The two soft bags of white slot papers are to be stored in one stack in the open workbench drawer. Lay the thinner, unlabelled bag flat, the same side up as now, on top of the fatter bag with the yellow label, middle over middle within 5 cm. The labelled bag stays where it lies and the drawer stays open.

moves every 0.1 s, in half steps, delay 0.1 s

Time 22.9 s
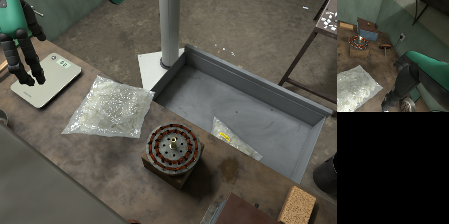C560 R419604351500600500520500402119t521486652i530630654m506630655

hold
R508506503500508497500t500506501i500494501m500494500
R521518509496520492500t500511501i500489501m500488500
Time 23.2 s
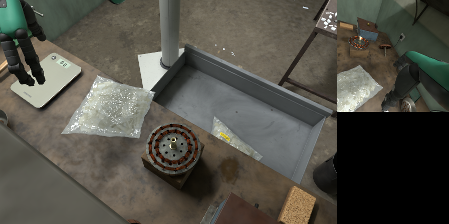C560 R419604351501600500517500401119t521488652i530627654m506629654

R538534517494530488500t500511501i500487500m500488500
R548548522494540485500t500512500i500489500m500488500
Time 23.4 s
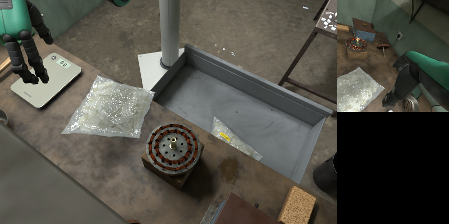C560 R423608353505600497506497400101t521497653i530618655m506619654

R554556525492546484500t500512500i500489500m500488500
R556560526492546484500t500504500i500497500m500498500
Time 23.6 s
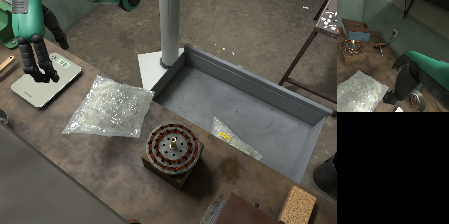C560 R430614356510599493488494401086t521504653i530611655m506612654

R554564525494546482500t500515500i500489500m500495500
R548570522492546481500t500501500i500499500m500499500
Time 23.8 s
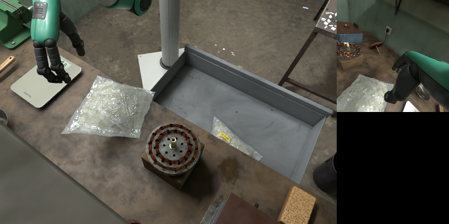C560 R436621358515598488470493405080t521509654i530607655m506611655

R541576519492546481500t500512500i500493500m500494500
R533580516494546482500t500497500i500502500m500498500
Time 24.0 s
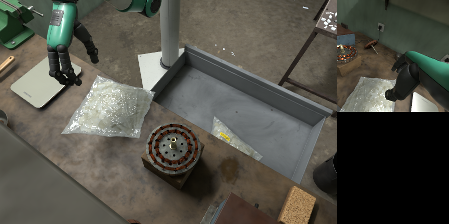C560 R441629360520596481453492412073t521513654i530605655m506608655

R527580514494546482500i500502500
R523576513492546484500
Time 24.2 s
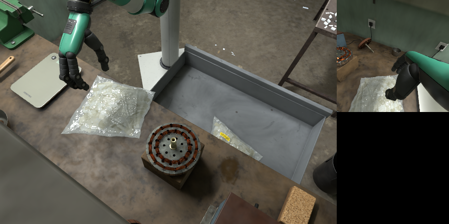C560 R444638361523594475437494422073t521512654i530605655m506607655

R519566512492546484500
R514556508492546484500
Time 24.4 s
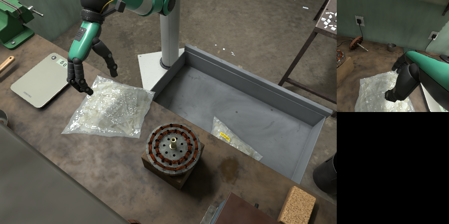C560 R446645362524592468424497435076t521510654i530606655m506607655

R511544506494536488500t500499500
R509532505
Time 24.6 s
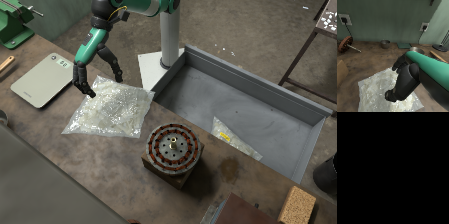C560 R447650363523590462415500447076t521510654i530606655m506607655

R506518502501504498500
R503506500
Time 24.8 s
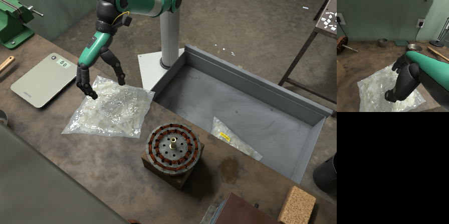C560 R448653363523590462414500449076t521510654i530606655m506607655

R500500500500500500500
hold
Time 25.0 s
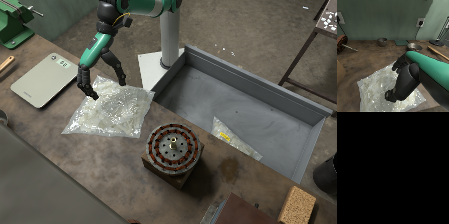C560 R448653363523590462414500449076t521510654i530606655m506607655

R500500500
R499512494
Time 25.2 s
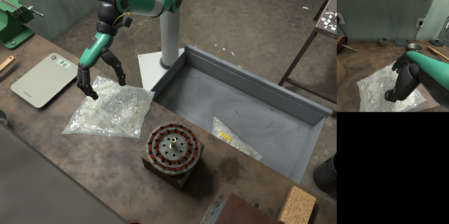C560 R448653363523589462414500449076t521510654i530606655m506607655

R499528489
R497544488
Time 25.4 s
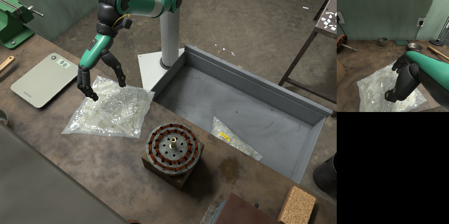C560 R448656362523590462414500449076t521510654i530606655m506607655

R497552490
R498550496
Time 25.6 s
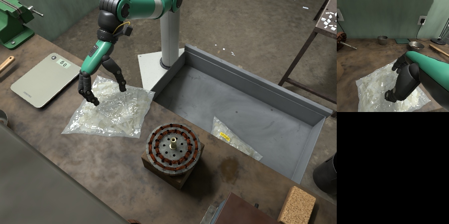C560 R447662361523590462414500448076t521510654i530606655m506607655

R500544500
R500536500
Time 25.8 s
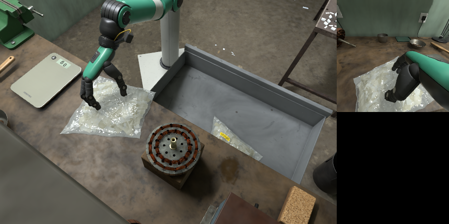C560 R447666361523589462414500448076t522510654i530606655m506606654

R500532500
R502526501
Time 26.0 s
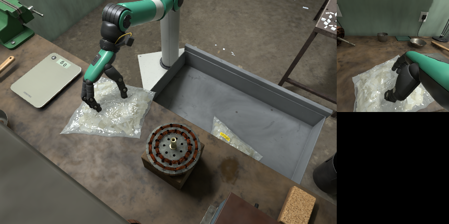C560 R447668360523589461414500448076t522510654i530606655m506605654

R502520501
Rm499502501
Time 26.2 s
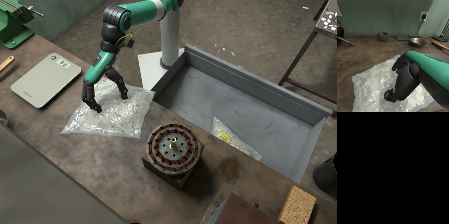C560 R447669360523589461414499448075t523510654i530606655m506605654

Rm499503501
Rt498501500i500499500m499499501
Rt501519500i500485500m499489501
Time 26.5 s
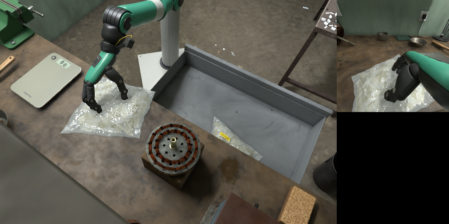C560 R447669360523589461414499448075t522510654i530606655m506605654

Rt500521501i502492502m498492503
Rt501525499i502483498m499485497
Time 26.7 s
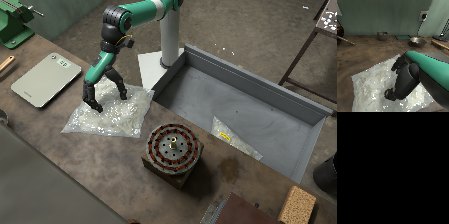C560 R447669360523589461414499448061t524519654i531599656m506600656

Rt501525498i501483498m500483496
Rt502526497i499483497m500483496
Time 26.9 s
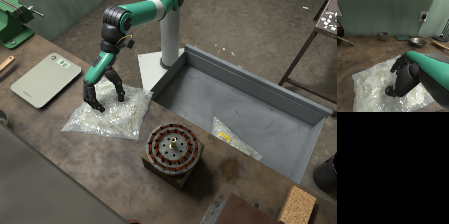C560 R447669360523589461414499448044t524527655i532590654m506593653

Rt501525496i499485497m500486497
Rt502525495i499485497m500487497
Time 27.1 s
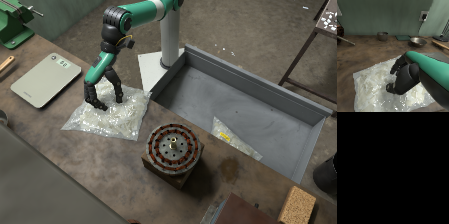C560 R447670360523589461414499448031t526535655i531584654m506588653

Rt502524495i499486497m500487497
Ri499486497m500487497
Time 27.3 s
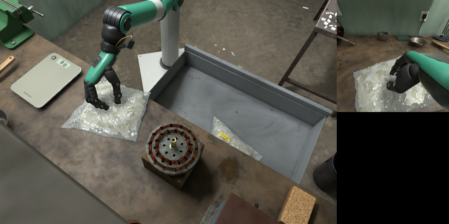C560 R447670360523589461414499448021t527540654i531580653m506584652

Ri499486496m500487497
Rt500517495i499486496m501487497
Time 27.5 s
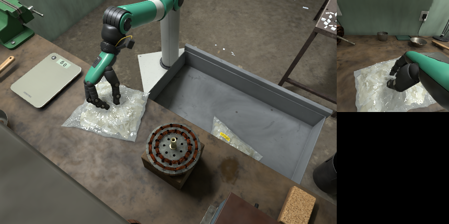C560 R447670360523589461414499448015t527543655i531576653m505580652

Ri499485495m501487496
Ri499486495m501487496
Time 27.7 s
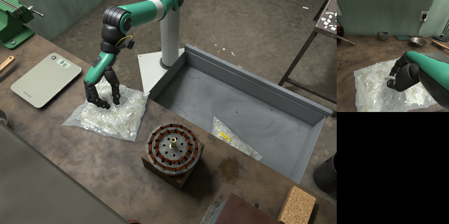C560 R447670360523589461414499448012t527543655i531573652m506576651

R503502502i499486495m500487496
R503488502i499486495m500487496
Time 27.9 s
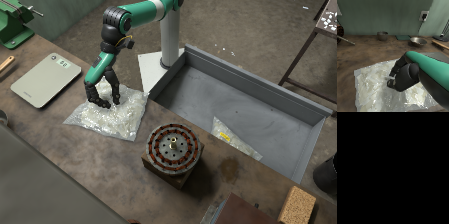C560 R447670360523589462414500448008t527543655i530571652m506572650

R502470501i499486495m501487495
R501446498500500500500i499485494m501487494
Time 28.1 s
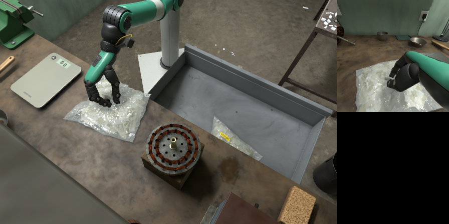C560 R447667361523590462414500448006t527542655i530569652m506568649

R503426500m501488494
R508410503i500487494
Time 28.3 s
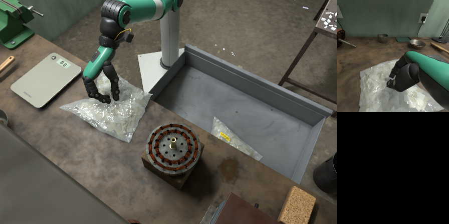C560 R448659361523590462414500448005t527541655i529567651m506564648

R516406505
R527416508
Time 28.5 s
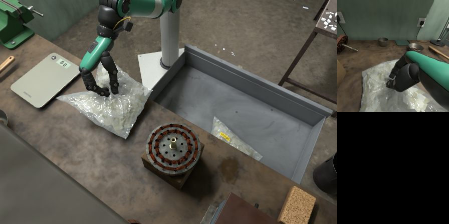C560 R449649361523589462414500449004t527540655i530566651m507564648

R530436511
R518466506
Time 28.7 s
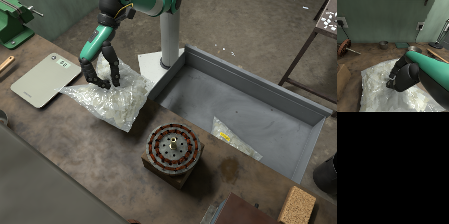C560 R453642362523590462414500449005t527540655i530566651m507564648

hold
hold
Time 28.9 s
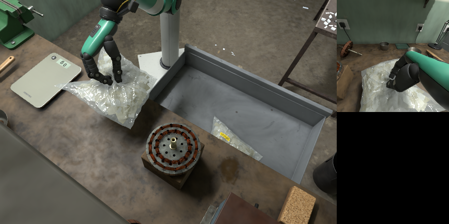C560 R453641363523590462414500449005t527540655i530566651m507564648

hold
hold
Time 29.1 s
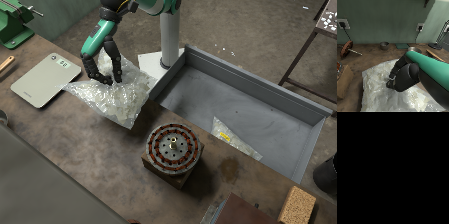C560 R453641363523590462414500448005t527540655i530566651m507564648

hold
hold
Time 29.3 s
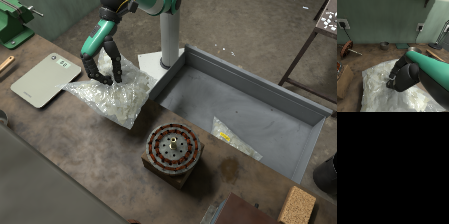C560 R453641363523590462414500448005t527540655i530566651m507563648

hold
hold
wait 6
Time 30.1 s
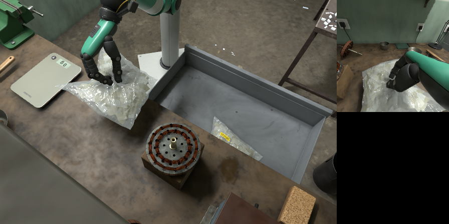C560 R453641363523590462414500448005t527539655i530566651m507563648

hold
hold
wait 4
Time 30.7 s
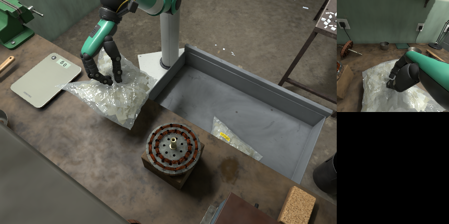C560 R453641363523590462414500448005t527539655i530566651m507563648

hold
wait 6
R518498526
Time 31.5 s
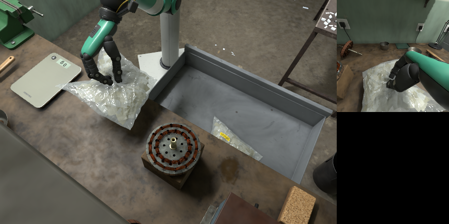C560 R453641363523590462414500448005t527539655i530566651m507563648

R538498552498500499500
R552496573
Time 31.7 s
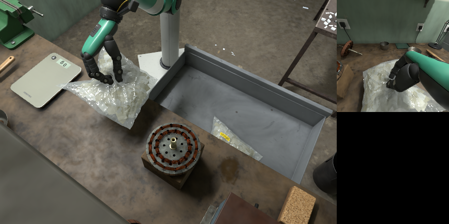C560 R456641366523590462414500448005t527539655i530566651m507563648

R560496582
R564496588500500497500
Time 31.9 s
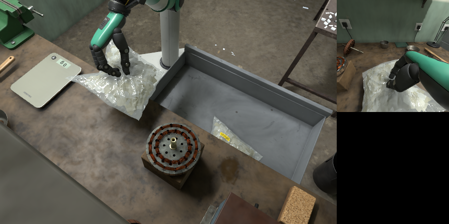C560 R462641375523589461414500449005t527539655i530566651m507563648

R564498588
R565498586500498497500
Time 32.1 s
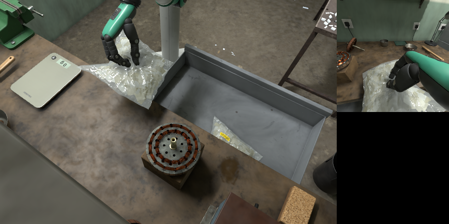C560 R469641384523589460414500449005t527539655i530566651m507563647

R546498561
R519500525
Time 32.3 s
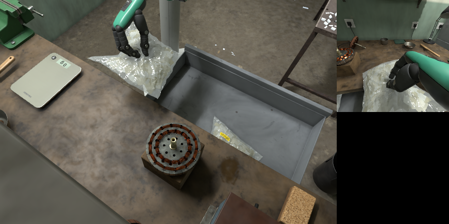C560 R476641394524589460414500448005t527539655i530566651m507563647

R503500502
hold
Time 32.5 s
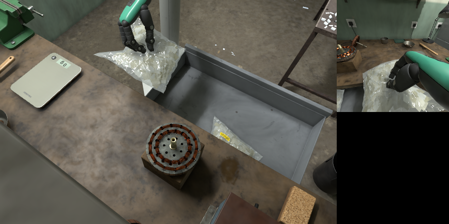C560 R477641395524589460414500448005t527539655i530566651m507563647

hold
hold
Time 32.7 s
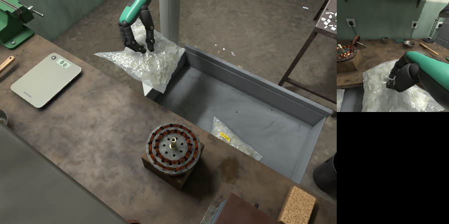C560 R477641395525589461415501448005t527539655i530566651m507563647

hold
hold
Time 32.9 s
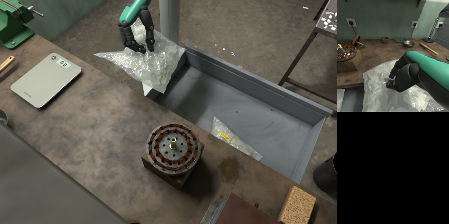C560 R477641395525589461415501448005t527539655i530566651m507563647

hold
hold
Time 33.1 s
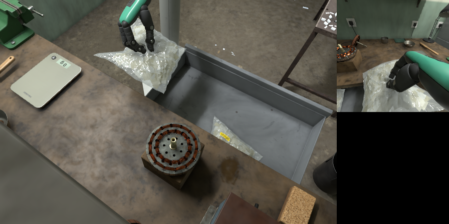C560 R477641395525589461415501448005t527539655i530566651m507563647

hold
hold
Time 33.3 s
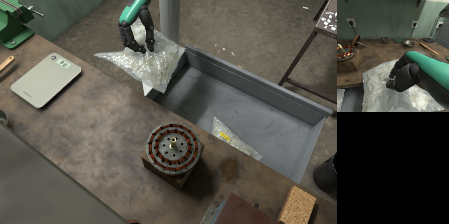C560 R477641395525589461415501448005t527539655i530566651m507563647

hold
hold
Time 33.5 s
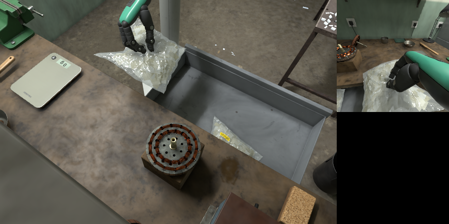C560 R477641395525589461415501448005t528539655i530566651m507563647

hold
hold
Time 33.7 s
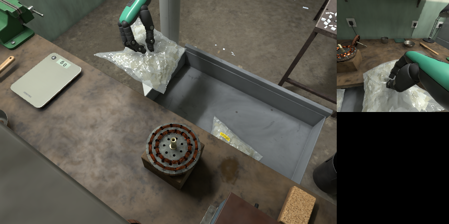C560 R477641395525589461415501448004t528539655i530566651m507563647

hold
hold
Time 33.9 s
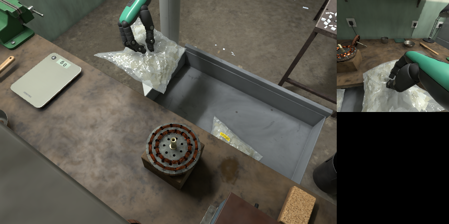C560 R477641395525589461415501448004t528539655i530566651m507563647

hold
hold
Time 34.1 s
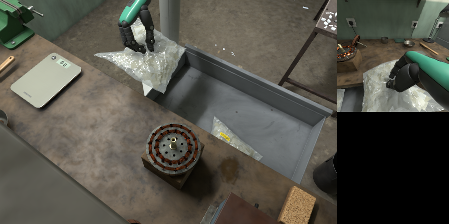C560 R477641395525589461415501448004t528539655i530566651m507563647

hold
hold
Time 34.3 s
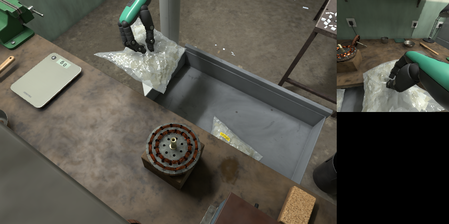C560 R477641395525589461415501448004t528539655i530566651m507563647

hold
hold
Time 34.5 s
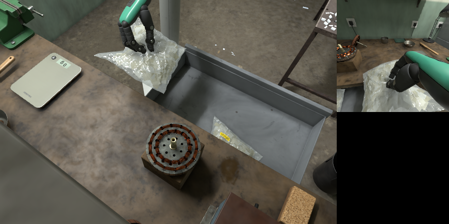C560 R477641395525589461415501448004t528539655i530566651m507563647

hold
hold
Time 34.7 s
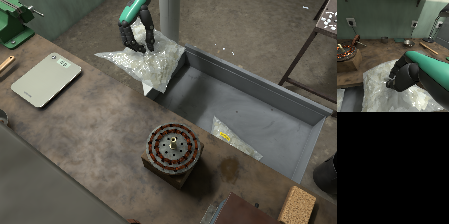C560 R477641395525589461415501448004t528539655i530565651m507563647

hold
hold
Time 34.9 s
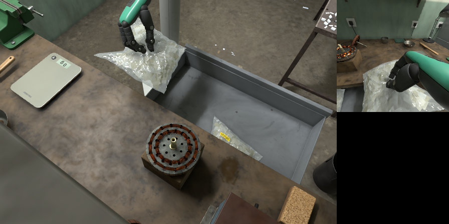C560 R477641395525589461415501448004t528539655i530565651m507563647

hold
hold
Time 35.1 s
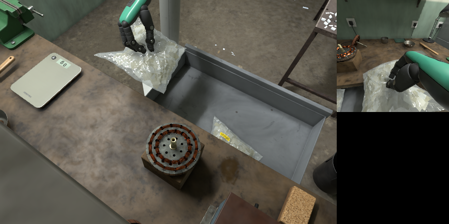C560 R477641395525589461415501448004t528539655i530565651m507563647

hold
hold
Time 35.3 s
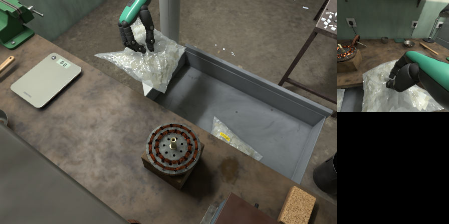C560 R477641395525589461415501448004t528539655i530565651m507563647

hold
hold
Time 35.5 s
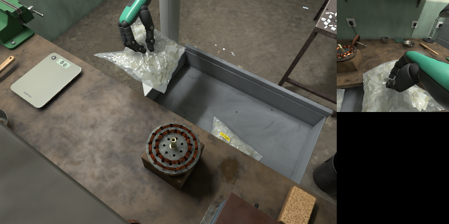C560 R477641395525589461415501448004t528539655i530565651m507563647

hold
hold
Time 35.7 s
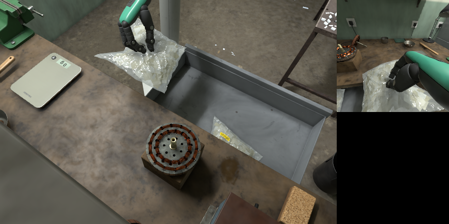C560 R477641395525589461415501448004t528539655i530565650m507563647

hold
R527498491
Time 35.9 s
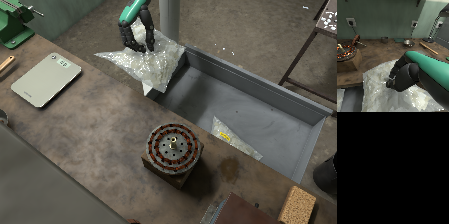C560 R477641395525589461415501448004t528539655i530565650m507563647

R559500480498500499500
R582502470
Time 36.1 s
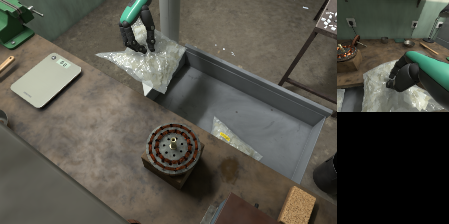C560 R481641393525589460414501448004t528539655i530565650m507562647

R594504464500500497500
R599502461498500496500
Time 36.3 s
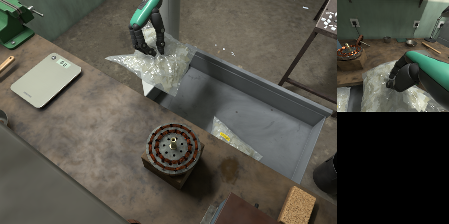C560 R490641390525588460414501448004t528539655i530565650m507562647

R602502460498500496500
R602504460498500496500
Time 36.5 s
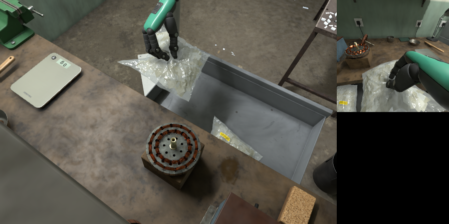C560 R502642385525588459414501449004t528539655i530565650m507562647

R601506462
R599506463498498496500
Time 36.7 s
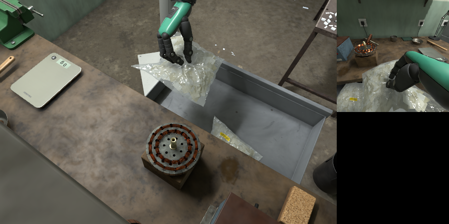C560 R513643381526587459414501449004t528539655i530565650m507562647

R598506462
R599510461498498496500
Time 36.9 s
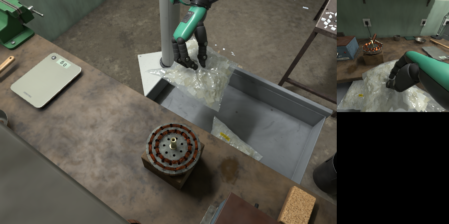C560 R524643377526587458414502449004t528539655i530565650m507562647

R599512461
R598518462498500496500
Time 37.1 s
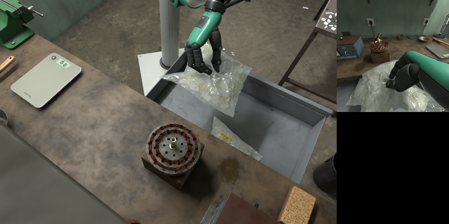C560 R535645372527587458414502449004t528539655i530565650m507562647

R597522464
R594530464
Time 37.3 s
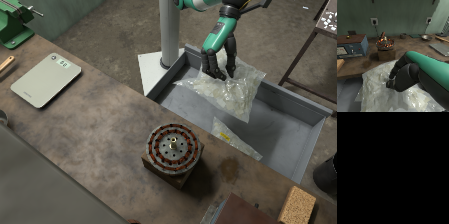C560 R546647368528586457414502449004t528539655i530565650m507562647

R590540466498498496500
R583554468
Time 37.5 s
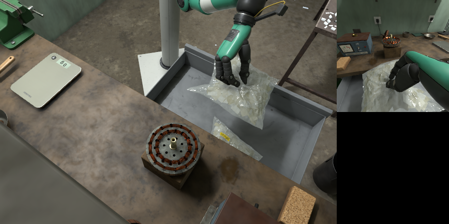C560 R557651364528586457414503449004t528539655i530565650m507562647

R572568473498500496500
R548584481498500496500
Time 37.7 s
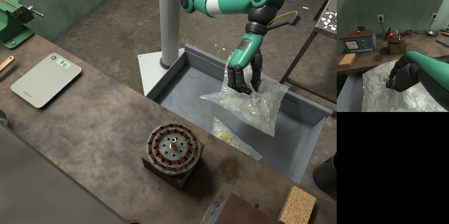C560 R566658361529585457414503449004t528539655i530565650m507562647

R525598491
R507606498
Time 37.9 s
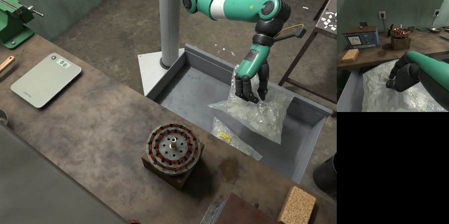C560 R571668359529585456414504449004t528539655i530565650m507562647

R495602496
R477586474
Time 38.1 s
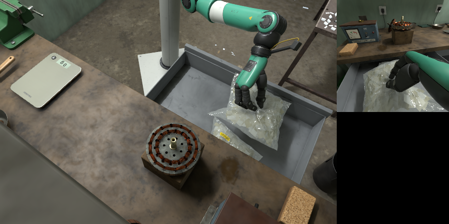C560 R572680359529585456414504449004t528539655i530565650m507562647

R460562451500500497500
R452536438
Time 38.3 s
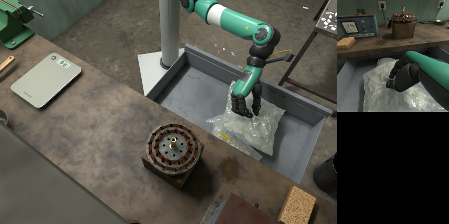C560 R569688355530585456414504449004t528539655i530565650m507562647

R450516433498500499500
R455506440
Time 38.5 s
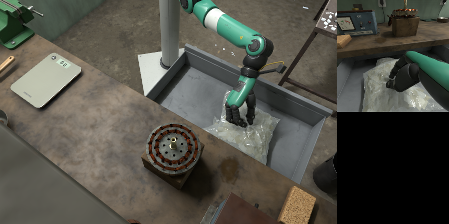C560 R564692348531585456414505449004t528539655i530565650m507562647

R461506452
R473510466
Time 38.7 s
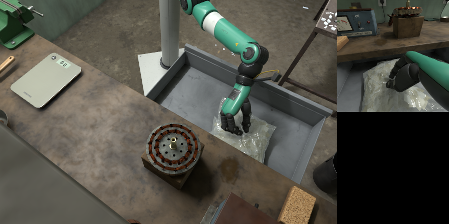C560 R560693341531584456414505449004t528539655i530565650m507562647

R482514481
R491508493
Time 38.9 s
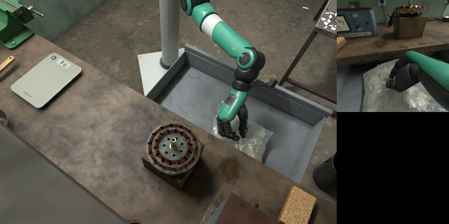C560 R558694338531584456414505449004t528539655i530564650m507562647

R494502498
Rm500495497
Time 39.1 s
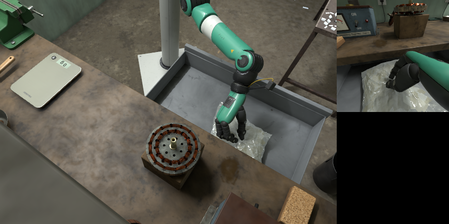C560 R557695338531584456414505449003t529539655i530564650m507561646

hold
hold
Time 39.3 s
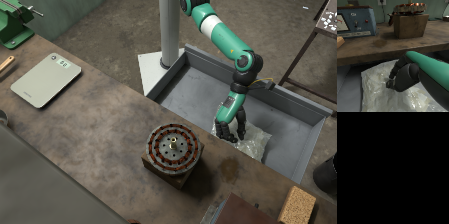C560 R557695338531584456414504449003t529539655i530564650m507561646

hold
hold
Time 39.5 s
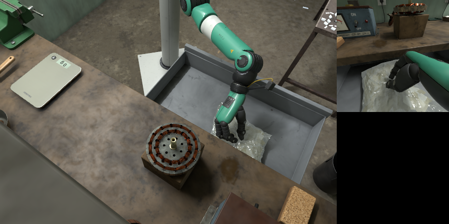C560 R557695338531584456414504449003t529539655i530564650m506561646

Rt496499498i500509504m499510506
Rt495487499i499513503m500514506
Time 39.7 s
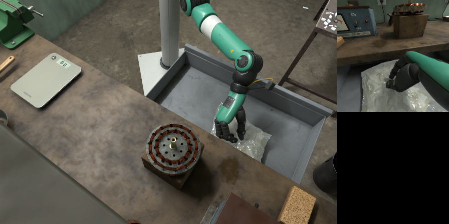C560 R557695338531584456414504449007t528537655i530566651m506563647

Rt494485499i499512502m500513504
Rt496481499i500511501m500512503
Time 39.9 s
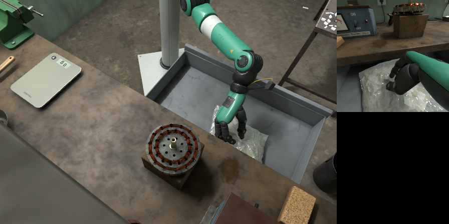C560 R557695338531584456414504449025t524528655i529575653m506573651

Rt498488499i500513502m500513503
Rt499494499i500514502m500513503
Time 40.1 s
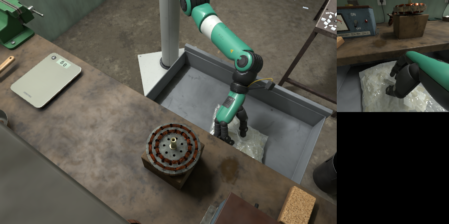C560 R557695338531584456414504449042t522518654i529581654m506580652

Ri500514501m500513502
Ri500513500m500513501
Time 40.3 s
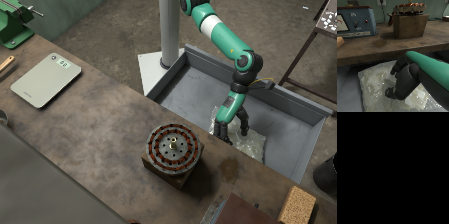C560 R557695338531584456414504449051t522517653i529590655m506586653

Rm500513501
hold
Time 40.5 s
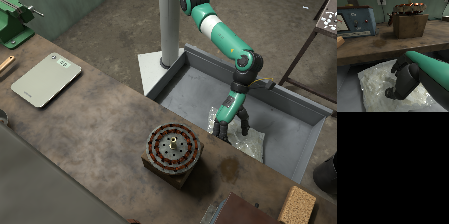C560 R557695338531584456414504449057t522516653i529595654m506593654

hold
hold
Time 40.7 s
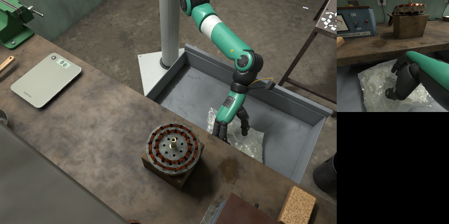C560 R557695338531584456414504449059t522516653i529597654m506595654

R498476499
R498448499
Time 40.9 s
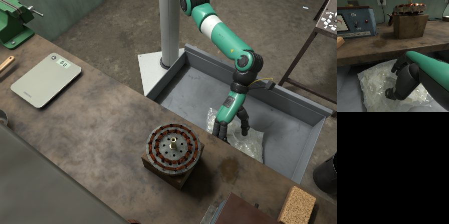C560 R557693338531584456414504449061t522516653i529598654m506597654

R500420503
R500404513
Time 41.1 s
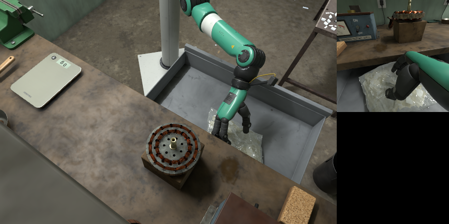C560 R557684338531584456414504449062t522516653i529599654m506599654

R501400528
R501406544
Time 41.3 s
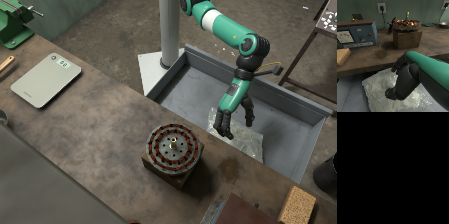C560 R557673341531584455414504449062t522516653i529599654m506599654

R501412554
R500422556
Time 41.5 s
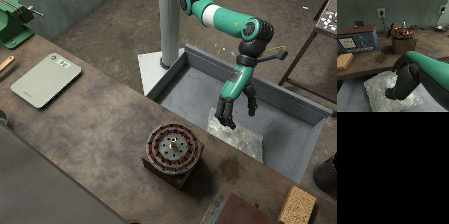C560 R557663347531584455414504449062t522516653i529599654m506599654

R500438546
R500456536
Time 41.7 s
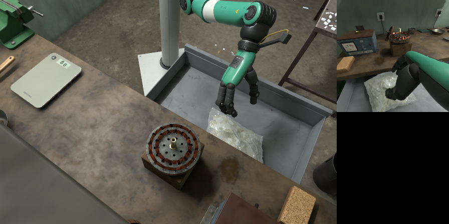C560 R556656352531584455414504449062t522516653i529599654m506599654

R502478520
R501494506
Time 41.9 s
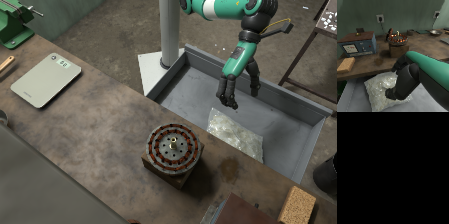C560 R557653355531584455414504449062t522516653i529599654m506599654

R500500500
hold
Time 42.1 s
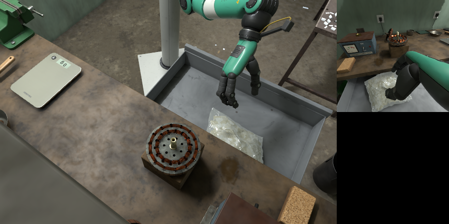C560 R556653355531584456414504449062t522516653i529599654m506599654

hold
hold
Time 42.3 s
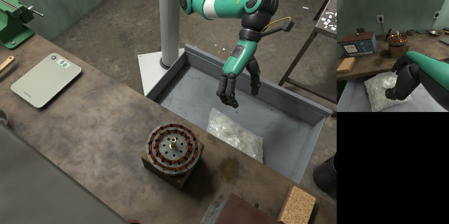C560 R557653355531584456414504449062t522516653i529599654m506599654

hold
hold
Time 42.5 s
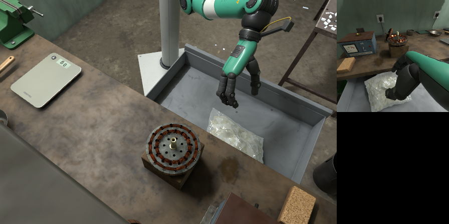C560 R557653355531584456414504449062t522516653i529599654m506599654

hold
hold
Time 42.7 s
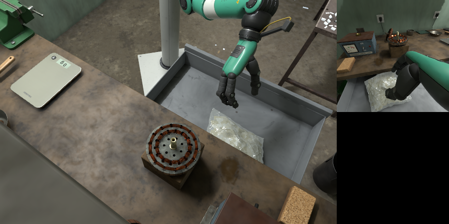C560 R557653355531584456414504449062t522516653i529599654m506599654

hold
hold
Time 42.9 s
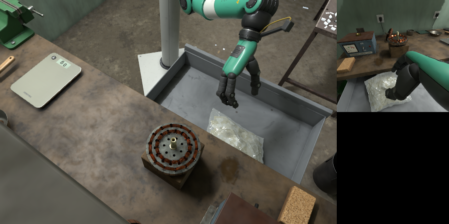C560 R557653355531584456414504449062t522516653i529599654m506599654

hold
hold
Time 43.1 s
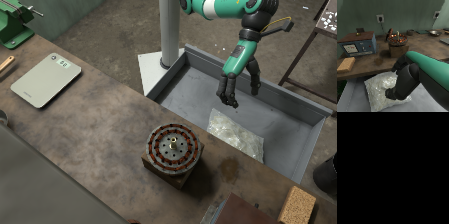C560 R557653355531584456414504449062t522516653i529599654m506599654

done
